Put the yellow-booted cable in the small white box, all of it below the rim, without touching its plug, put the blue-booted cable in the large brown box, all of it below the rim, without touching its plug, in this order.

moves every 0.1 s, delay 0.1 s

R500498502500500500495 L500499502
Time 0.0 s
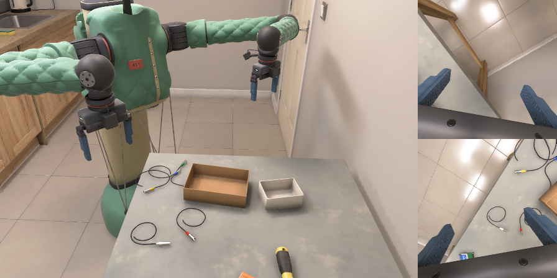C532 R434629436500600500575500566110e314591472 L556637544500600500575500566110e596597663

R502501506500499500500
R505505513500498500483
R509510524500495500500
R514516534500493500486
R517520541500492500500
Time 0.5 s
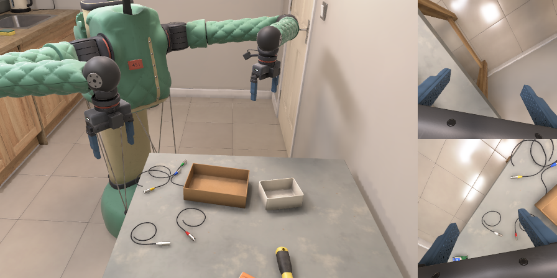C532 R437632443500600500572500569083e314592472 L556637544500600500575500566110e596597663

R519523546500491500487e516502493
R518523546500491500500e516501493
R518523547500490500486e519502492
R518524545500490500500e521503491
R518528544500490500486e524505490
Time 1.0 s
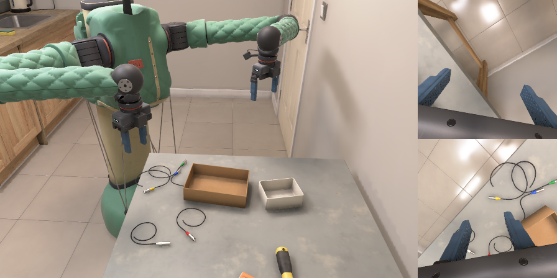C532 R447645466500600500560501580052e320593469 L556637544500600500575500566110e596597663

R517531541500491500500e525507490
R516533540501491499489e526507491 L500499501
R515534537501491499500
R513533534500491500495
R510528526500493500500
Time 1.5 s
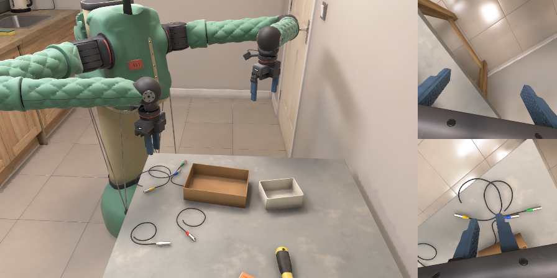C532 R456663486500600500545500589022e330596465 L556637544500600500575500566110e596597663

R507520518500495499500
R504511511500497499500
R501504505
hold
hold
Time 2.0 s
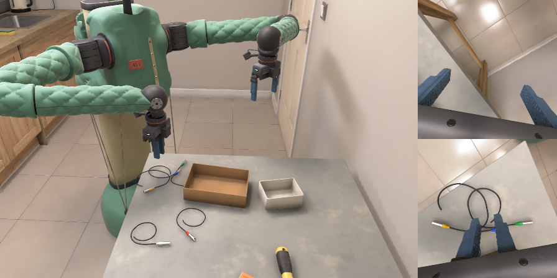C532 R458671492500600500539500592022e336599463 L556637544500600500575500566110e596597663

hold
R500498501
hold
R500497502
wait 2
R499498501
hold
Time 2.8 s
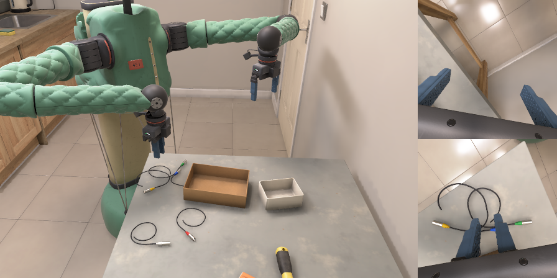C532 R458671493500600500539500592022e336599463 L556637544500600500575500566110e596597663

R500499501500500500497
R500506501500501500500
R499515500500502500500
R499525499500503500497e508510498
R499530499500503500500e507510497
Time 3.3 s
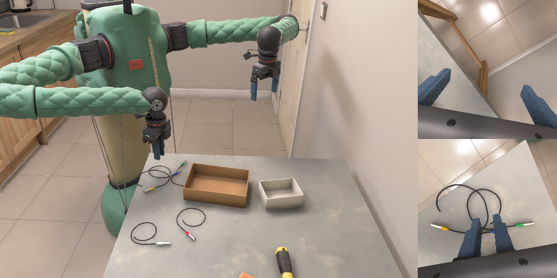C532 R458674492500600500541500591019e337601463 L556637544500600500575500566110e596597663

R499528500
R499521501
R499517502
R500511501
R500505501
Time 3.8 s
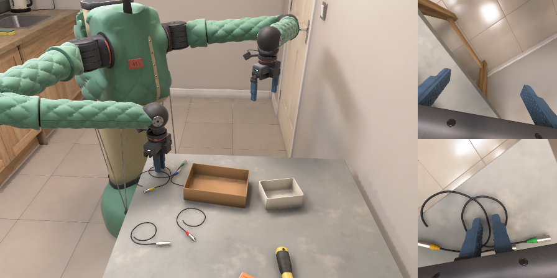C532 R458687492500600500543500590017e338605462 L556637544500600500575500566110e596596663

hold
R500500501500500500483
hold
hold
hold
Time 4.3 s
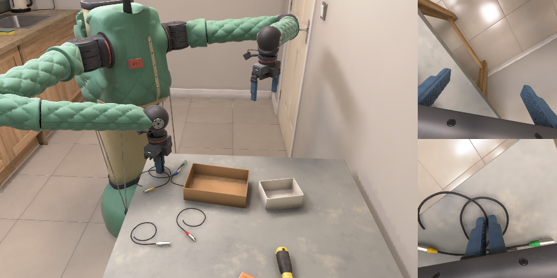C532 R458688492500600500543500590002e338606462 L556637544500600500575500566110e596596663

hold
hold
R501497502500499500500
R503495504500498500500
R506491506500496500500
R508488508500494500500
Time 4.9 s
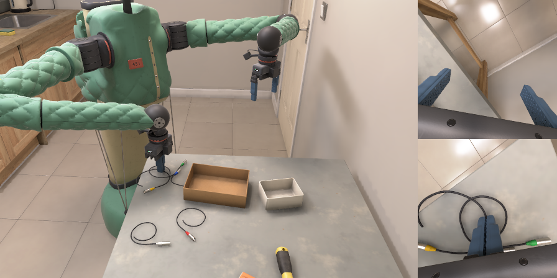C532 R459687493500600500541500591001e339606462 L556637544500600500575500566110e596596663

R510486510500493500500
R512485511500492500500
R513484511500491500500
R512484511500491500500
R510485509500491500500e517492498
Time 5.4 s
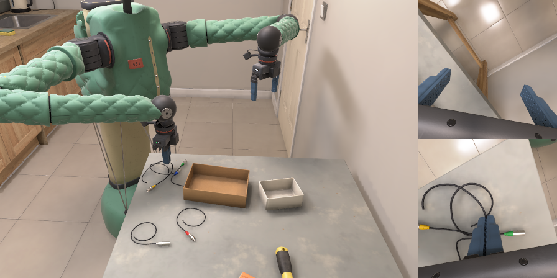C532 R465681497500600500528500596001e346603461 L556637544500600500575500566110e596596663

R506485506500491500500
R502484503500491500500
R497484500500492500500
R493485497500492500500
R491485494500491499500
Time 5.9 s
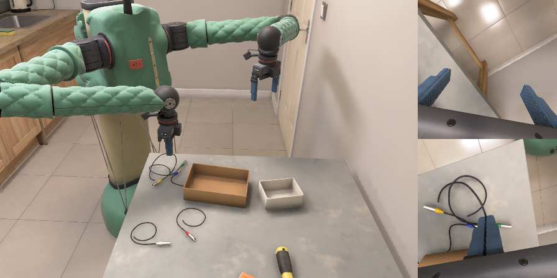C532 R466673499499600500513500599001e348599461 L556637544500600500575500566110e596597663

R490484492500491499500
R489484492500492500500
R491482494500494501500
R494479494e497490502
R500472494499502500500e501488501
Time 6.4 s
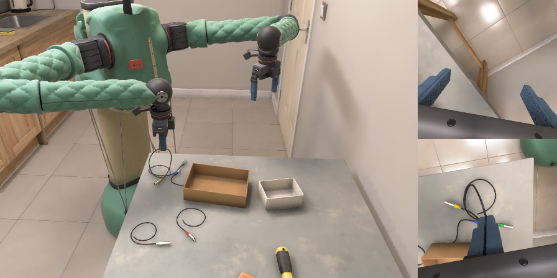C532 R462665495500600500499500600001e341597462 L556637544500600500575500566110e596597663

R504466495499506500500e504489500
R508462496500511500500e510486500
R511460496500514500500e514483500
R513458495500515500500e515482500
R512458496500515500500e516484500
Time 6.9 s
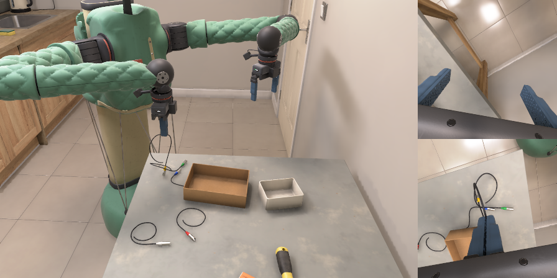C532 R465647492500600500515500599001e342589463 L556637544500600500575500566110e596597663

R511461496500514500500e515485500
R509468497500512500500e513487500
R507475498500509500500e512490500
R504484500500506500500
R501491500
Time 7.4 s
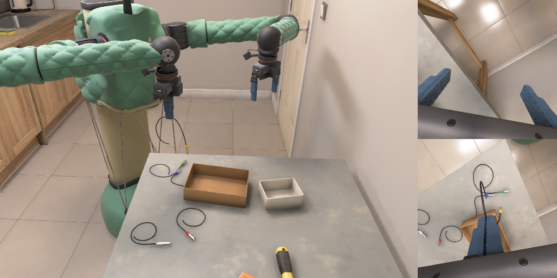C532 R470631490500600500536500593001e346581464 L556637544500600500575500566110e596597663

hold
hold
hold
R500499501
hold
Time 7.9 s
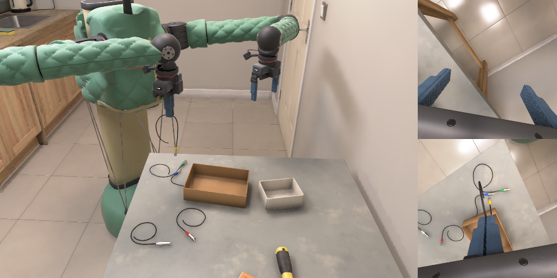C532 R470630489500600500537500593001e347580464 L556637544500600500575500566110e596597663

R500499501
hold
R499499501
R499499501
hold
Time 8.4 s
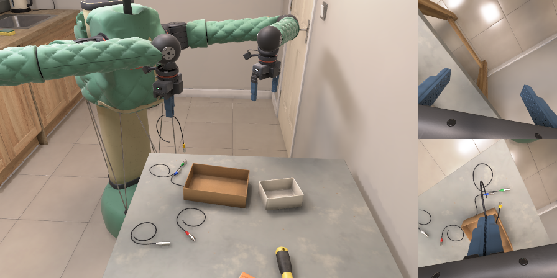C532 R470630489500600500537500593001e347580464 L556637544500600500575500566110e596597663

hold
hold
hold
hold
hold
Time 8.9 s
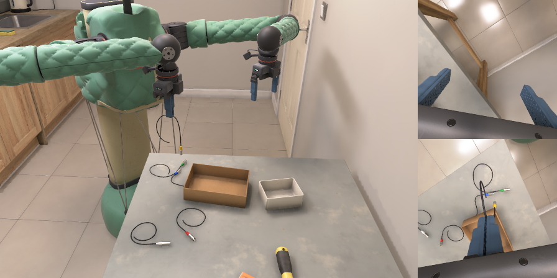C532 R470630489500600500537500593001e347580464 L556637544500600500575500566110e596597663

hold
hold
hold
hold
hold
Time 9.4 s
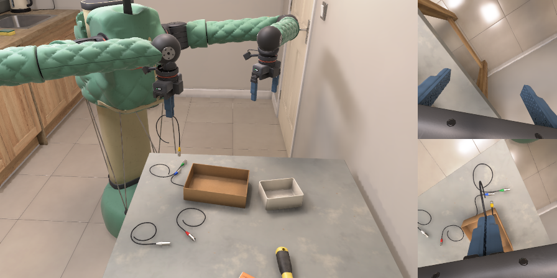C532 R470630489500600500537500593001e347580464 L556637544500600500575500566110e596597663

hold
hold
hold
hold
hold
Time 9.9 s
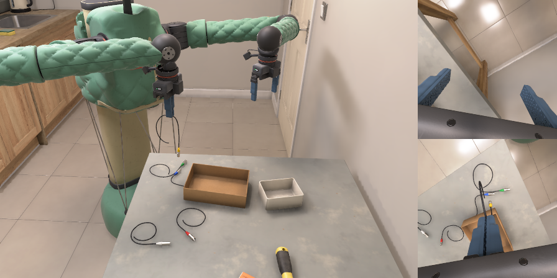C532 R470630489500600500537500593001e347580464 L556637544500600500575500566110e596597663

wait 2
R501499500
R504499499
R510498497
R516498494500501500500
R523499491500502500500
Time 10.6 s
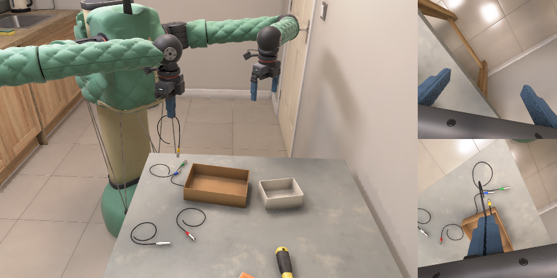C532 R472630488500600500537500593001e349580464 L556637544500600500575500566110e596597663

R530499488499502500500e532497497
R536498485499502500500e539496498
R543498482500503500500e545498498
R548499480500504499500e549500499
R552499478499504499500e553501500
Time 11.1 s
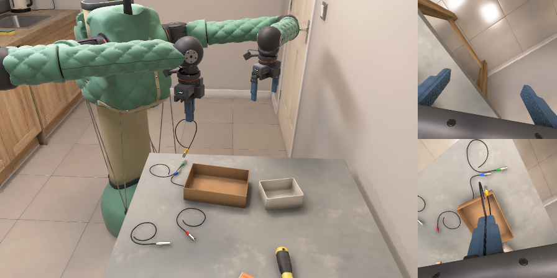C532 R489630481499600500541500591001e364578463 L556637544500600500575500566110e596597663

R552499478499503499500e555502502
R553499477500503499500e557503504
R553500477500504499500e559504507
R552501477499504499500
R553501477499503499500
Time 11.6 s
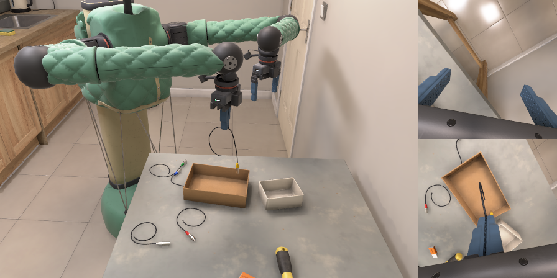C532 R517631468499600501547500588001e390577464 L556637544500600500575500566110e596597663

R551500477499503499500
R550501478499504499500
R546501480499503500500
R538500483499503500500e552507519
R531500485
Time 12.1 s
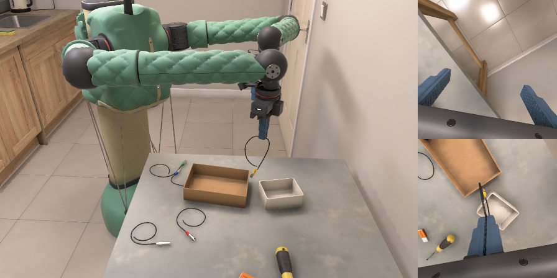C532 R544632457499600501552500585001e417580471 L556637545500600500575500566110e596597663

R524500488499502499500
R517500491
R510499494
R505499497
hold
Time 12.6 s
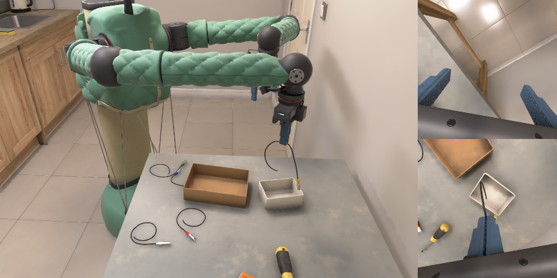C532 R556633451499600500554500584001e431582476 L556637545500600500575500566110e596597663

R499498500
hold
hold
hold
hold
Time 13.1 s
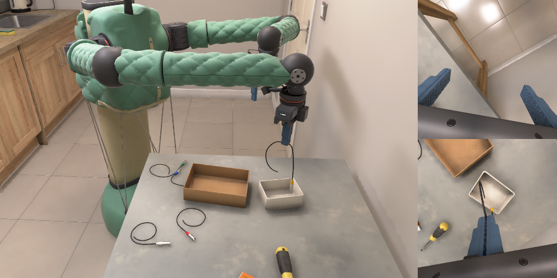C532 R557633451499600500554501584001e432582477 L556637545500600500575500566110e596597663

R497498500
R496498500
hold
R497498500
R498498500
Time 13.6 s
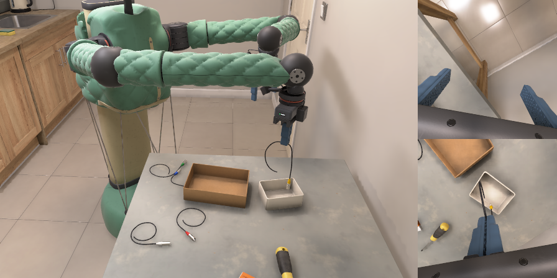C532 R556633451500600500554501584001e431582476 L556637545500600500575500566110e596597663

hold
hold
hold
hold
hold
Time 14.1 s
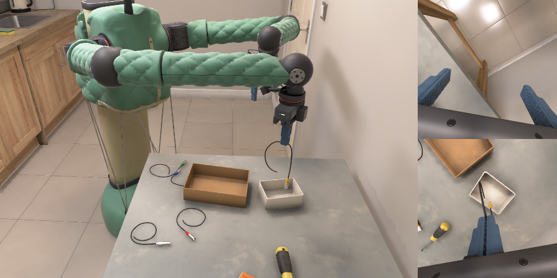C532 R556633450499600500554501584001e431581476 L556637545500600500575500566110e596597663

hold
hold
hold
hold
R495498500
R492498501
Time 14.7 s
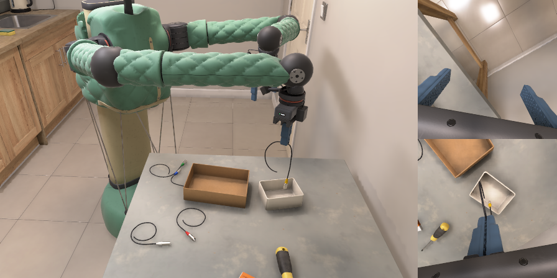C532 R556633450499600500554501584001e431581476 L556637545500600500575500566110e596597663

R490503503500501499500
R490510507
R490517511
R491519512
R494521512
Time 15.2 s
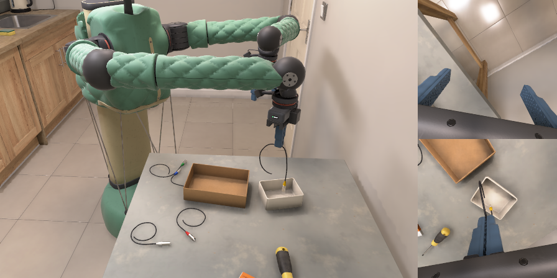C532 R552637453500600499555500583001e426583474 L556637545500600500575500566110e596597663

R499521508
R510523500501499500500
R521523491501498500500
R527523486500498500500
R529523484499498500500
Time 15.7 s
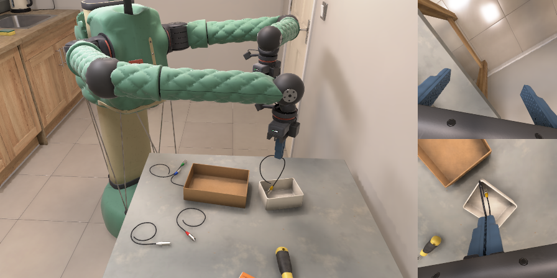C532 R556649454500600501554500584001e430590474 L556637545500600500575500566110e596597663

R530523483
R529523484500498500500
R521524490500498499500
R511528498499498499500
R496530506499498499500
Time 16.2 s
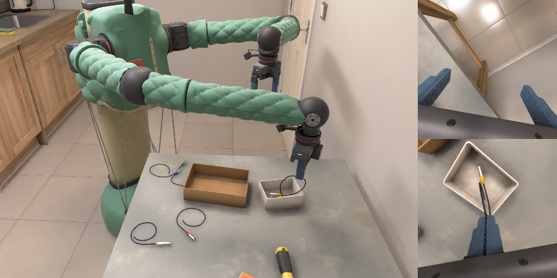C532 R571662446499600501551499586001e449600484 L556637545500600500576500566110e596597663

R487532514499498500500e496517497
R486534517499498500500 L498498500
R490533518500498500500
R493529517500498500500
R493521511 L499499500
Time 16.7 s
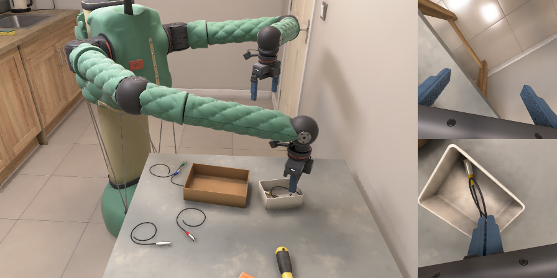C532 R568680453500600500548501588001e444606480 L556637545500600500575500566110e596597663

R494510506500499499500
R496503503
hold
R499498501
hold
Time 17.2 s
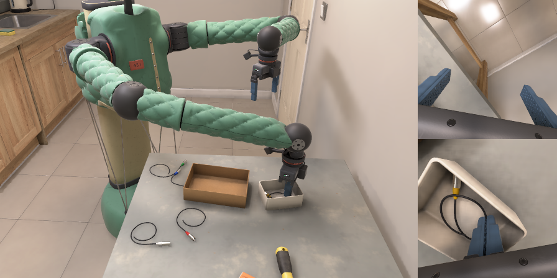C532 R566686456500600499547500588001e442609479 L556637544500600500576500566110e596597663

hold
hold
R500498500
hold
hold
hold
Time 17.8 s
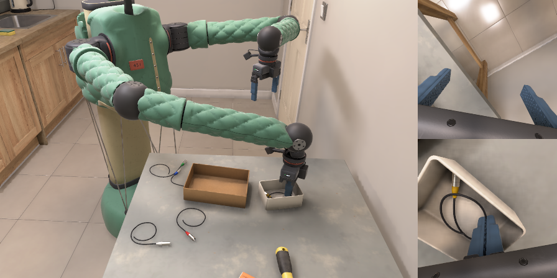C532 R567686456500600500547500588001e442609479 L556637545500600500575500566110e596597663

R498498500500500500519
hold
hold
hold
R499495501
R499488501
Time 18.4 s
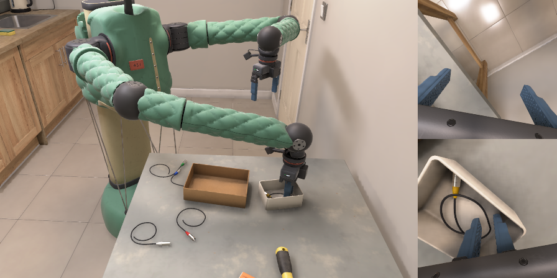C532 R567686456500600500547500588020e442609479 L556637545500600500575500566110e596597663

R498478501500500500506
R498468500
R498461500500500500503
R499461501
R499466501
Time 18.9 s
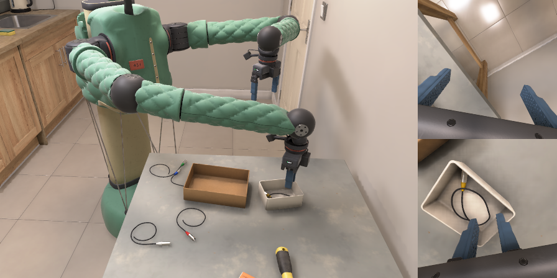C532 R567672456500600499547501588029e441603479 L556637545500600500575500566110e596597663

R499475500
R498485500
R498492500
hold
hold
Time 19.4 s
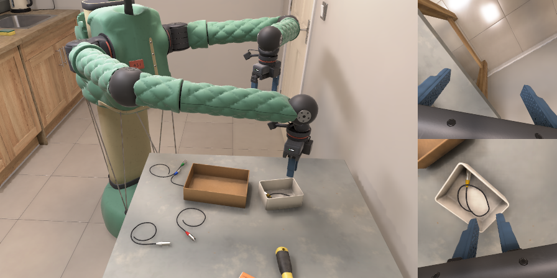C532 R567663456500600500547500588029e441598479 L556637545500600500575500566110e596597663

R489499502
R478499504
R463499505500499500500
R453500507501498500497e463498481
R444501508 L498498500
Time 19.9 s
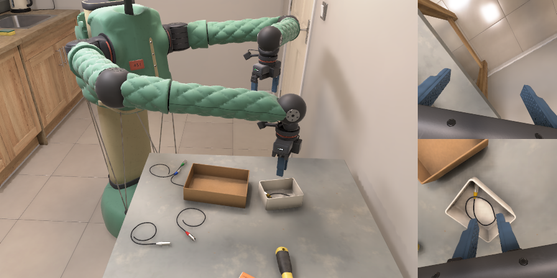C532 R556664458500600499546501589029e432596474 L556637545500600500575500566110e596597663

R444500510501499500500
R443500510500498500500
R443501510
R443501510501499501500
R441501510501498501500
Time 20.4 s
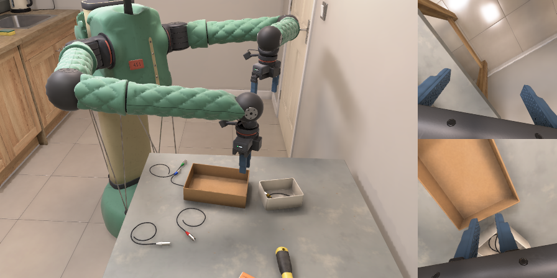C532 R527665463501600499544501590026e403593464 L556637545500600500575500566110e596597663

R442502509e454502492
R442503509501498501500e454502494 L499498501
R443504510501498501497e454503496
R443506510
R446508509501499500500 L499499500
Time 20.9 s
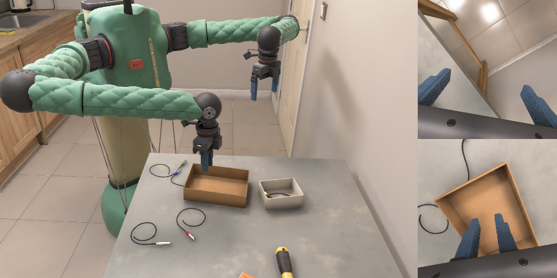C532 R498667468500600499541500591023e375593460 L556637545500600500576500566110e596597663

R450508508
R461507507500499501500
R475504505500499501500
R487501503
hold
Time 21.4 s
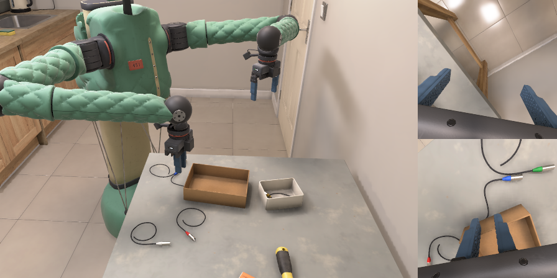C532 R478671471500600500539500592023e354596460 L556637544500600500575500566110e596597663

hold
hold
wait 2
R501499502
hold
hold
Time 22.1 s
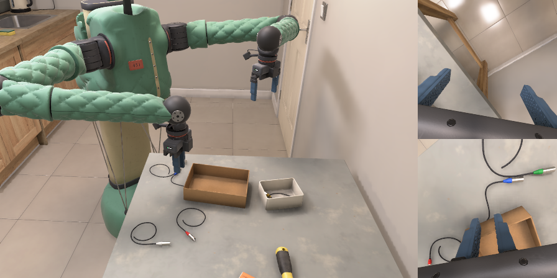C532 R478671471500600500539500592023e353596460 L556637544500600500576500566110e596597663

hold
R499506501500500500497
R499515501e507507498
R499524501e510509498
R500528501
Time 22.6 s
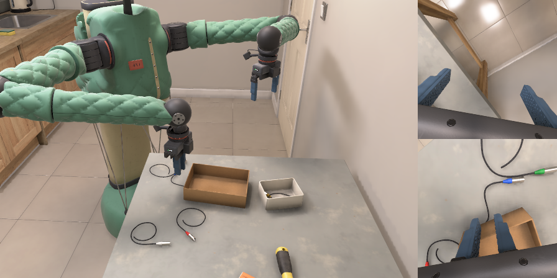C532 R478674472500600500539500592020e353597460 L556637544500600500575500566110e596597663

R499527501
R499521501
R499515501
R500511501500501500497
hold
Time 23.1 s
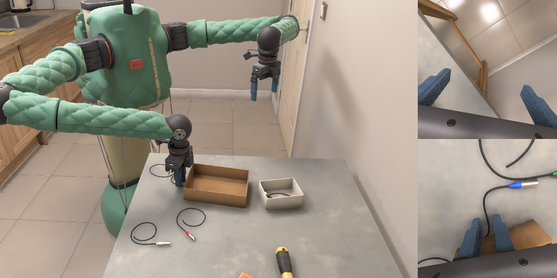C532 R478687472500600500539500592020e355602459 L556637544500600500575500566110e596597663

R500501501
hold
R499499501500500499484
hold
hold
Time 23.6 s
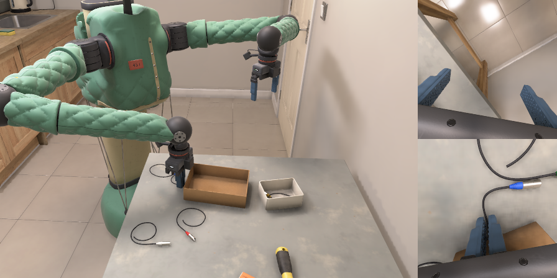C532 R478688472500600500540500592001e355603459 L556637544500600500575500566110e596597663

hold
R500497501
R500494501
R500488501
R499482501
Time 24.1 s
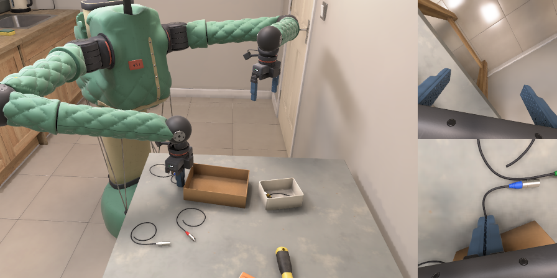C532 R478687472500600500540500592001e355603459 L556637544500600500575500566110e596597663

R499477501e503492500
R499473501e506489501
R501471500
R501472500
R501469500
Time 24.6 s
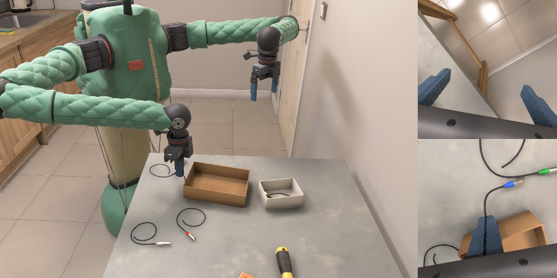C532 R478675471500600500540500592001e353598460 L556637544500600500575500566110e596597663

R500470501
R499469501
R499468501e505487501
R497467503
R497465503
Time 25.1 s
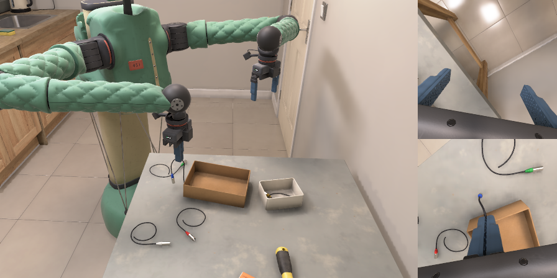C532 R478660471500600500540500592001e352592461 L556637544500600500575500566110e596597663

R496466504
R496465504
R495465505
R495465504e502488502
R495467504e503485503
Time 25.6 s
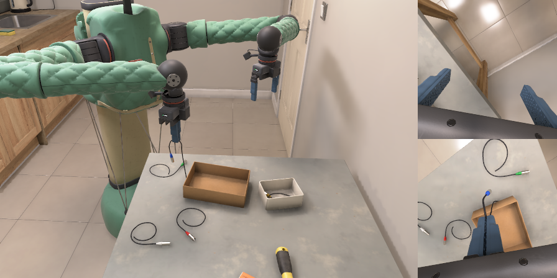C532 R476642473501600500540500592001e349586462 L556637544500600500575500566110e596597663

R495467504
R495471504
R497476503
R498483503
R498490502
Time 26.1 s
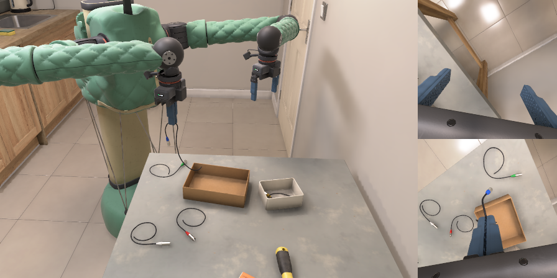C532 R474628475501600500540500592001e348580464 L556637544500600500575500566110e596597663

hold
hold
hold
hold
hold
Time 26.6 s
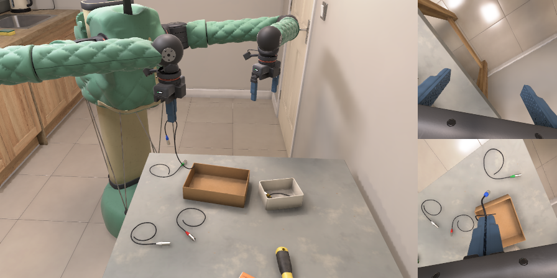C532 R474627475500600500540500592001e347579464 L556637544500600500575500566110e596597663

hold
hold
hold
hold
hold
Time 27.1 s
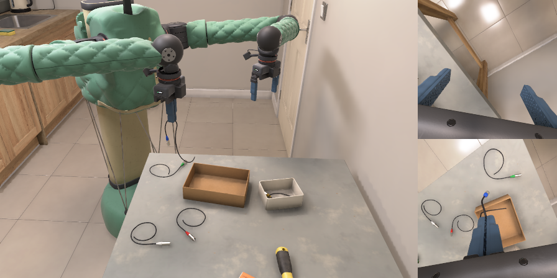C532 R474627475500600500540500592001e347579464 L556637544500600500575500566110e596597663

hold
hold
hold
hold
hold
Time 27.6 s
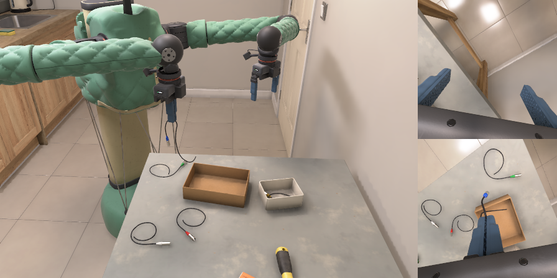C532 R474627475500600500540500592001e347579464 L556637544500600500575500566110e596597663

hold
hold
hold
hold
hold
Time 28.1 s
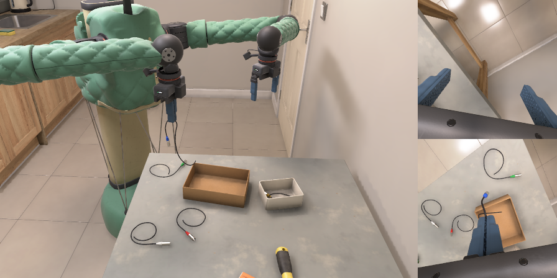C532 R474627475500600500540500592001e347579464 L556637544500600500575500566110e596597663

hold
hold
hold
hold
hold
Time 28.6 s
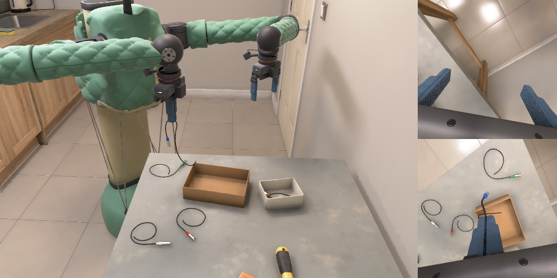C532 R474627475500600500540500592001e347579464 L556637544500600500575500566110e596597663

hold
hold
hold
hold
hold
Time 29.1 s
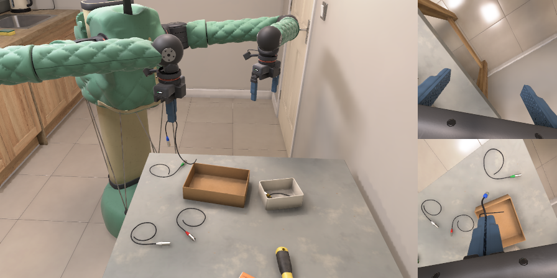C532 R474627475500600500540500592001e347579464 L556637544500600500575500566110e596597663

hold
hold
hold
hold
hold
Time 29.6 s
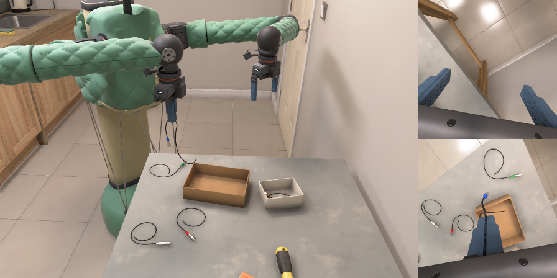C532 R474627475500600500540500592001e347579464 L556637544500600500575500566110e596597663

hold
hold
hold
hold
hold
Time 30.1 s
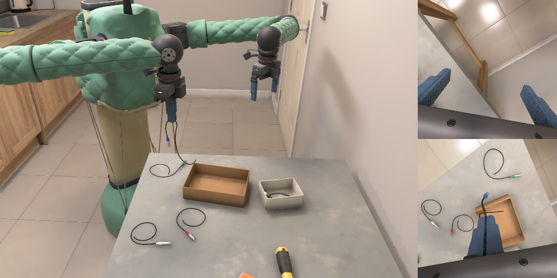C532 R474627475500600500540500592001e347579464 L556637544500600500575500566110e596597663

hold
R502499501
R504499500500499500500
R509500499
R516502497499498500500
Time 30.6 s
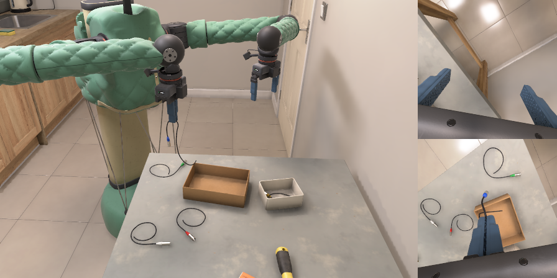C532 R475627474500600500539500592001e348579464 L556637544500600500575500566110e596597663

R524504495499498500500
R530505493500497500500e536498497
R537506492500497500500
R540506491500497500500
R538506492500497500500
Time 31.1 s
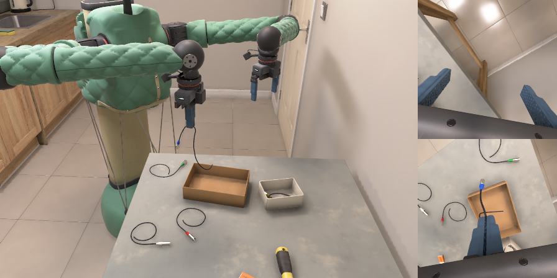C532 R490630470500600500535500594001e361578463 L556637544500600500575500566110e596597663

R533505493499497500500
R526503494499497499500
R519502496
R510501497500499499500
R505500499
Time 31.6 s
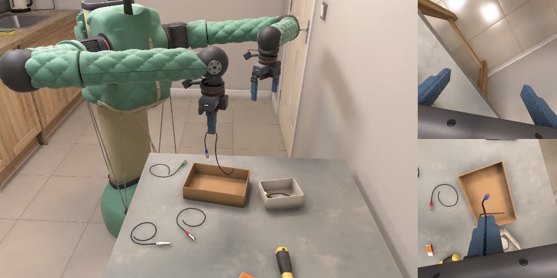C532 R505633467500600500531500595001e377579462 L556637544500600500575500566110e596597663

hold
hold
hold
R499499500
hold
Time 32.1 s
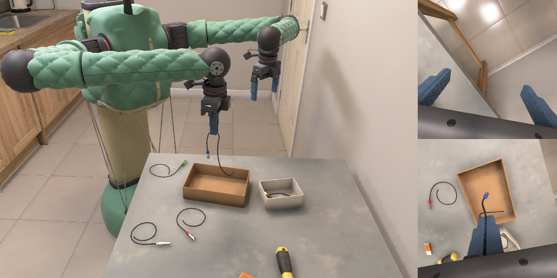C532 R506633466500600500531500595001e378580462 L556637545500600500575500566110e596597663

R498499500
R498499500
hold
hold
hold
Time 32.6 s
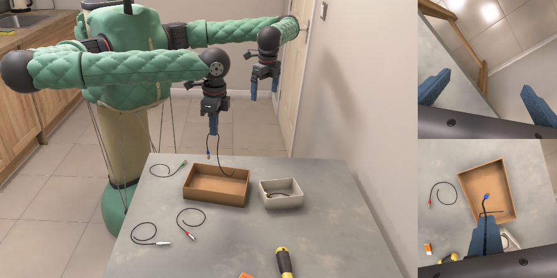C532 R506633466500600500531500595001e378580462 L556637544500600500575500566110e596597663

hold
R501507500e511503500
R504517500
R506525500
R506528500
R505529499
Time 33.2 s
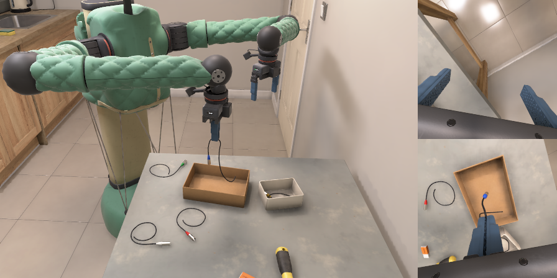C532 R507640466500600500531500595001e380582462 L556637544500600500575500566110e596597663

R501527499
R492521499
R481516499
R474512499500499500500e485506498
R472511498e482506498
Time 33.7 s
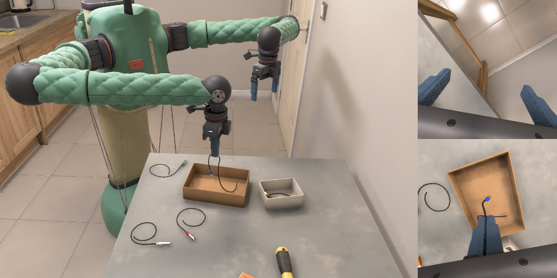C532 R506653465500600500531500595001e378588461 L556637544500600500576500566110e596597663

R473510498
R474512498
R483517503
R495522507
R510530513500499500500 L500499501
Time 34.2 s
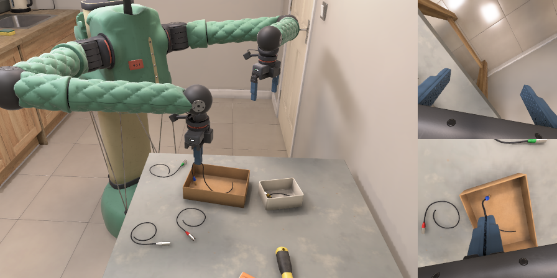C532 R493660465500600500530500595001e367591460 L556637544500600500575500566110e596597663

R522535516
R527538519e539518499
R526536518e540515501
R521531516e533516501
R516524513
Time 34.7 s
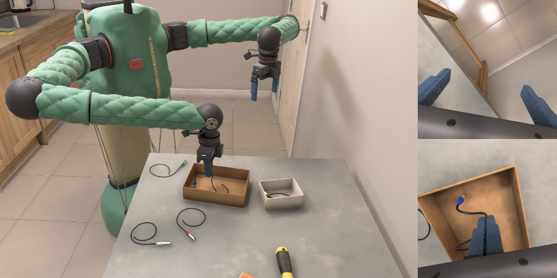C532 R503679472500600500529500596001e379598459 L556637544500600500576500566110e596597663

R508510507 L498497500
R502503503
hold
hold
hold
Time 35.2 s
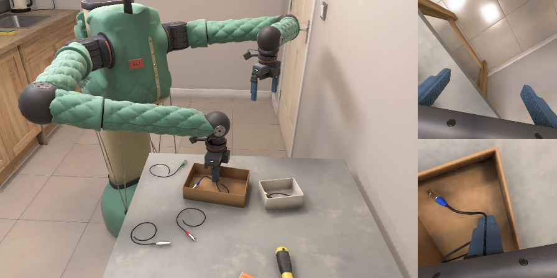C532 R508686475500600500529500596001e385602459 L556637544500600500575500566110e596596663

R499499501
hold
L499498501
hold
hold
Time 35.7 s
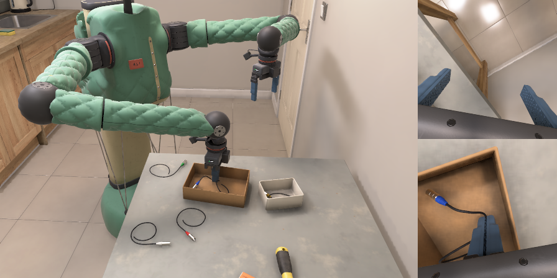C532 R508686475500600500529500596001e385602459 L556637544500600500575500566110e596596663

hold
R499498500500499500519
L499499500
hold
hold
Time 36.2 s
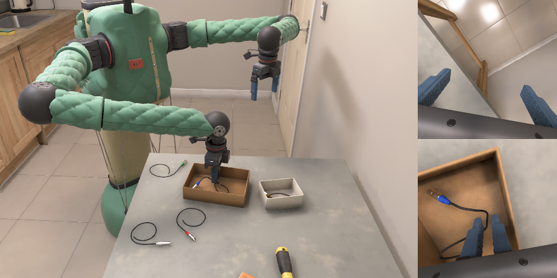C532 R508686475500600500528500596020e385602459 L556637544500600500575500566110e596596663

hold
R499492501
R499483501500500500509
R499469500
R500457500500500500532
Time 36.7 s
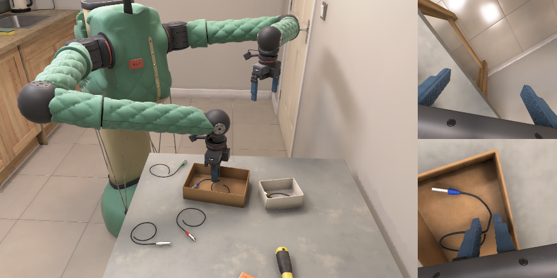C532 R508683475500600500528500596022e384600459 L556637544500600500575500566110e596597663

R500449500e503479503
R499450501500500500528e502480503
R499451501e502482503
R499452501500500500526e503483503
R499453500e506482504
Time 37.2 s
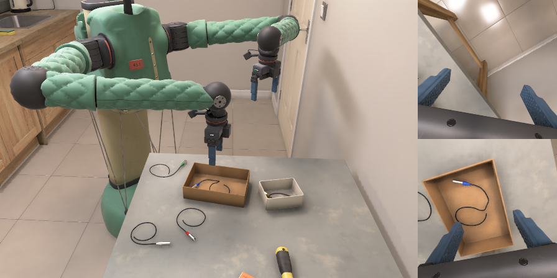C532 R508659475500600500528500596079e382590461 L556637544500600500575500566110e596597663

R499456500500500500510
R499463501
R499474501
R499486500
R499494500
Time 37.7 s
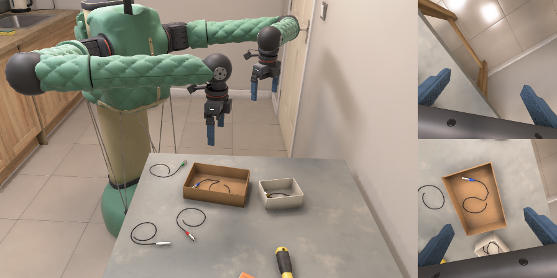C532 R508639476500600500528500596110e381581462 L556637544500600500575500566110e596597663

hold
hold
hold
hold
hold
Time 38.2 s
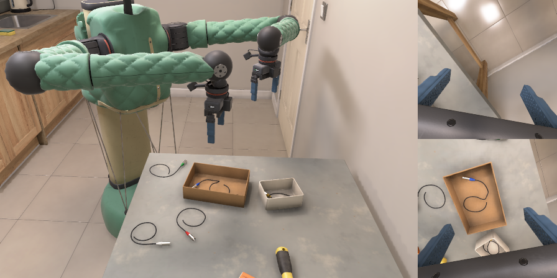C532 R508638475500600500528500596110e381581462 L556637544500600500575500566110e596597663

hold
hold
hold
hold
hold
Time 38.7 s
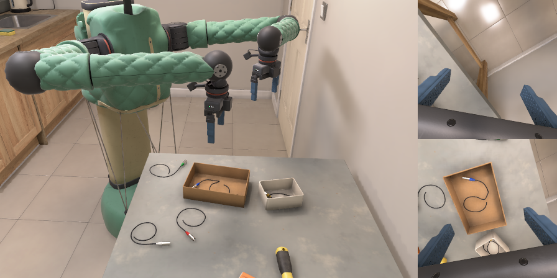C532 R508638475500600500528500596110e381581462 L556637544500600500575500566110e596597663

done
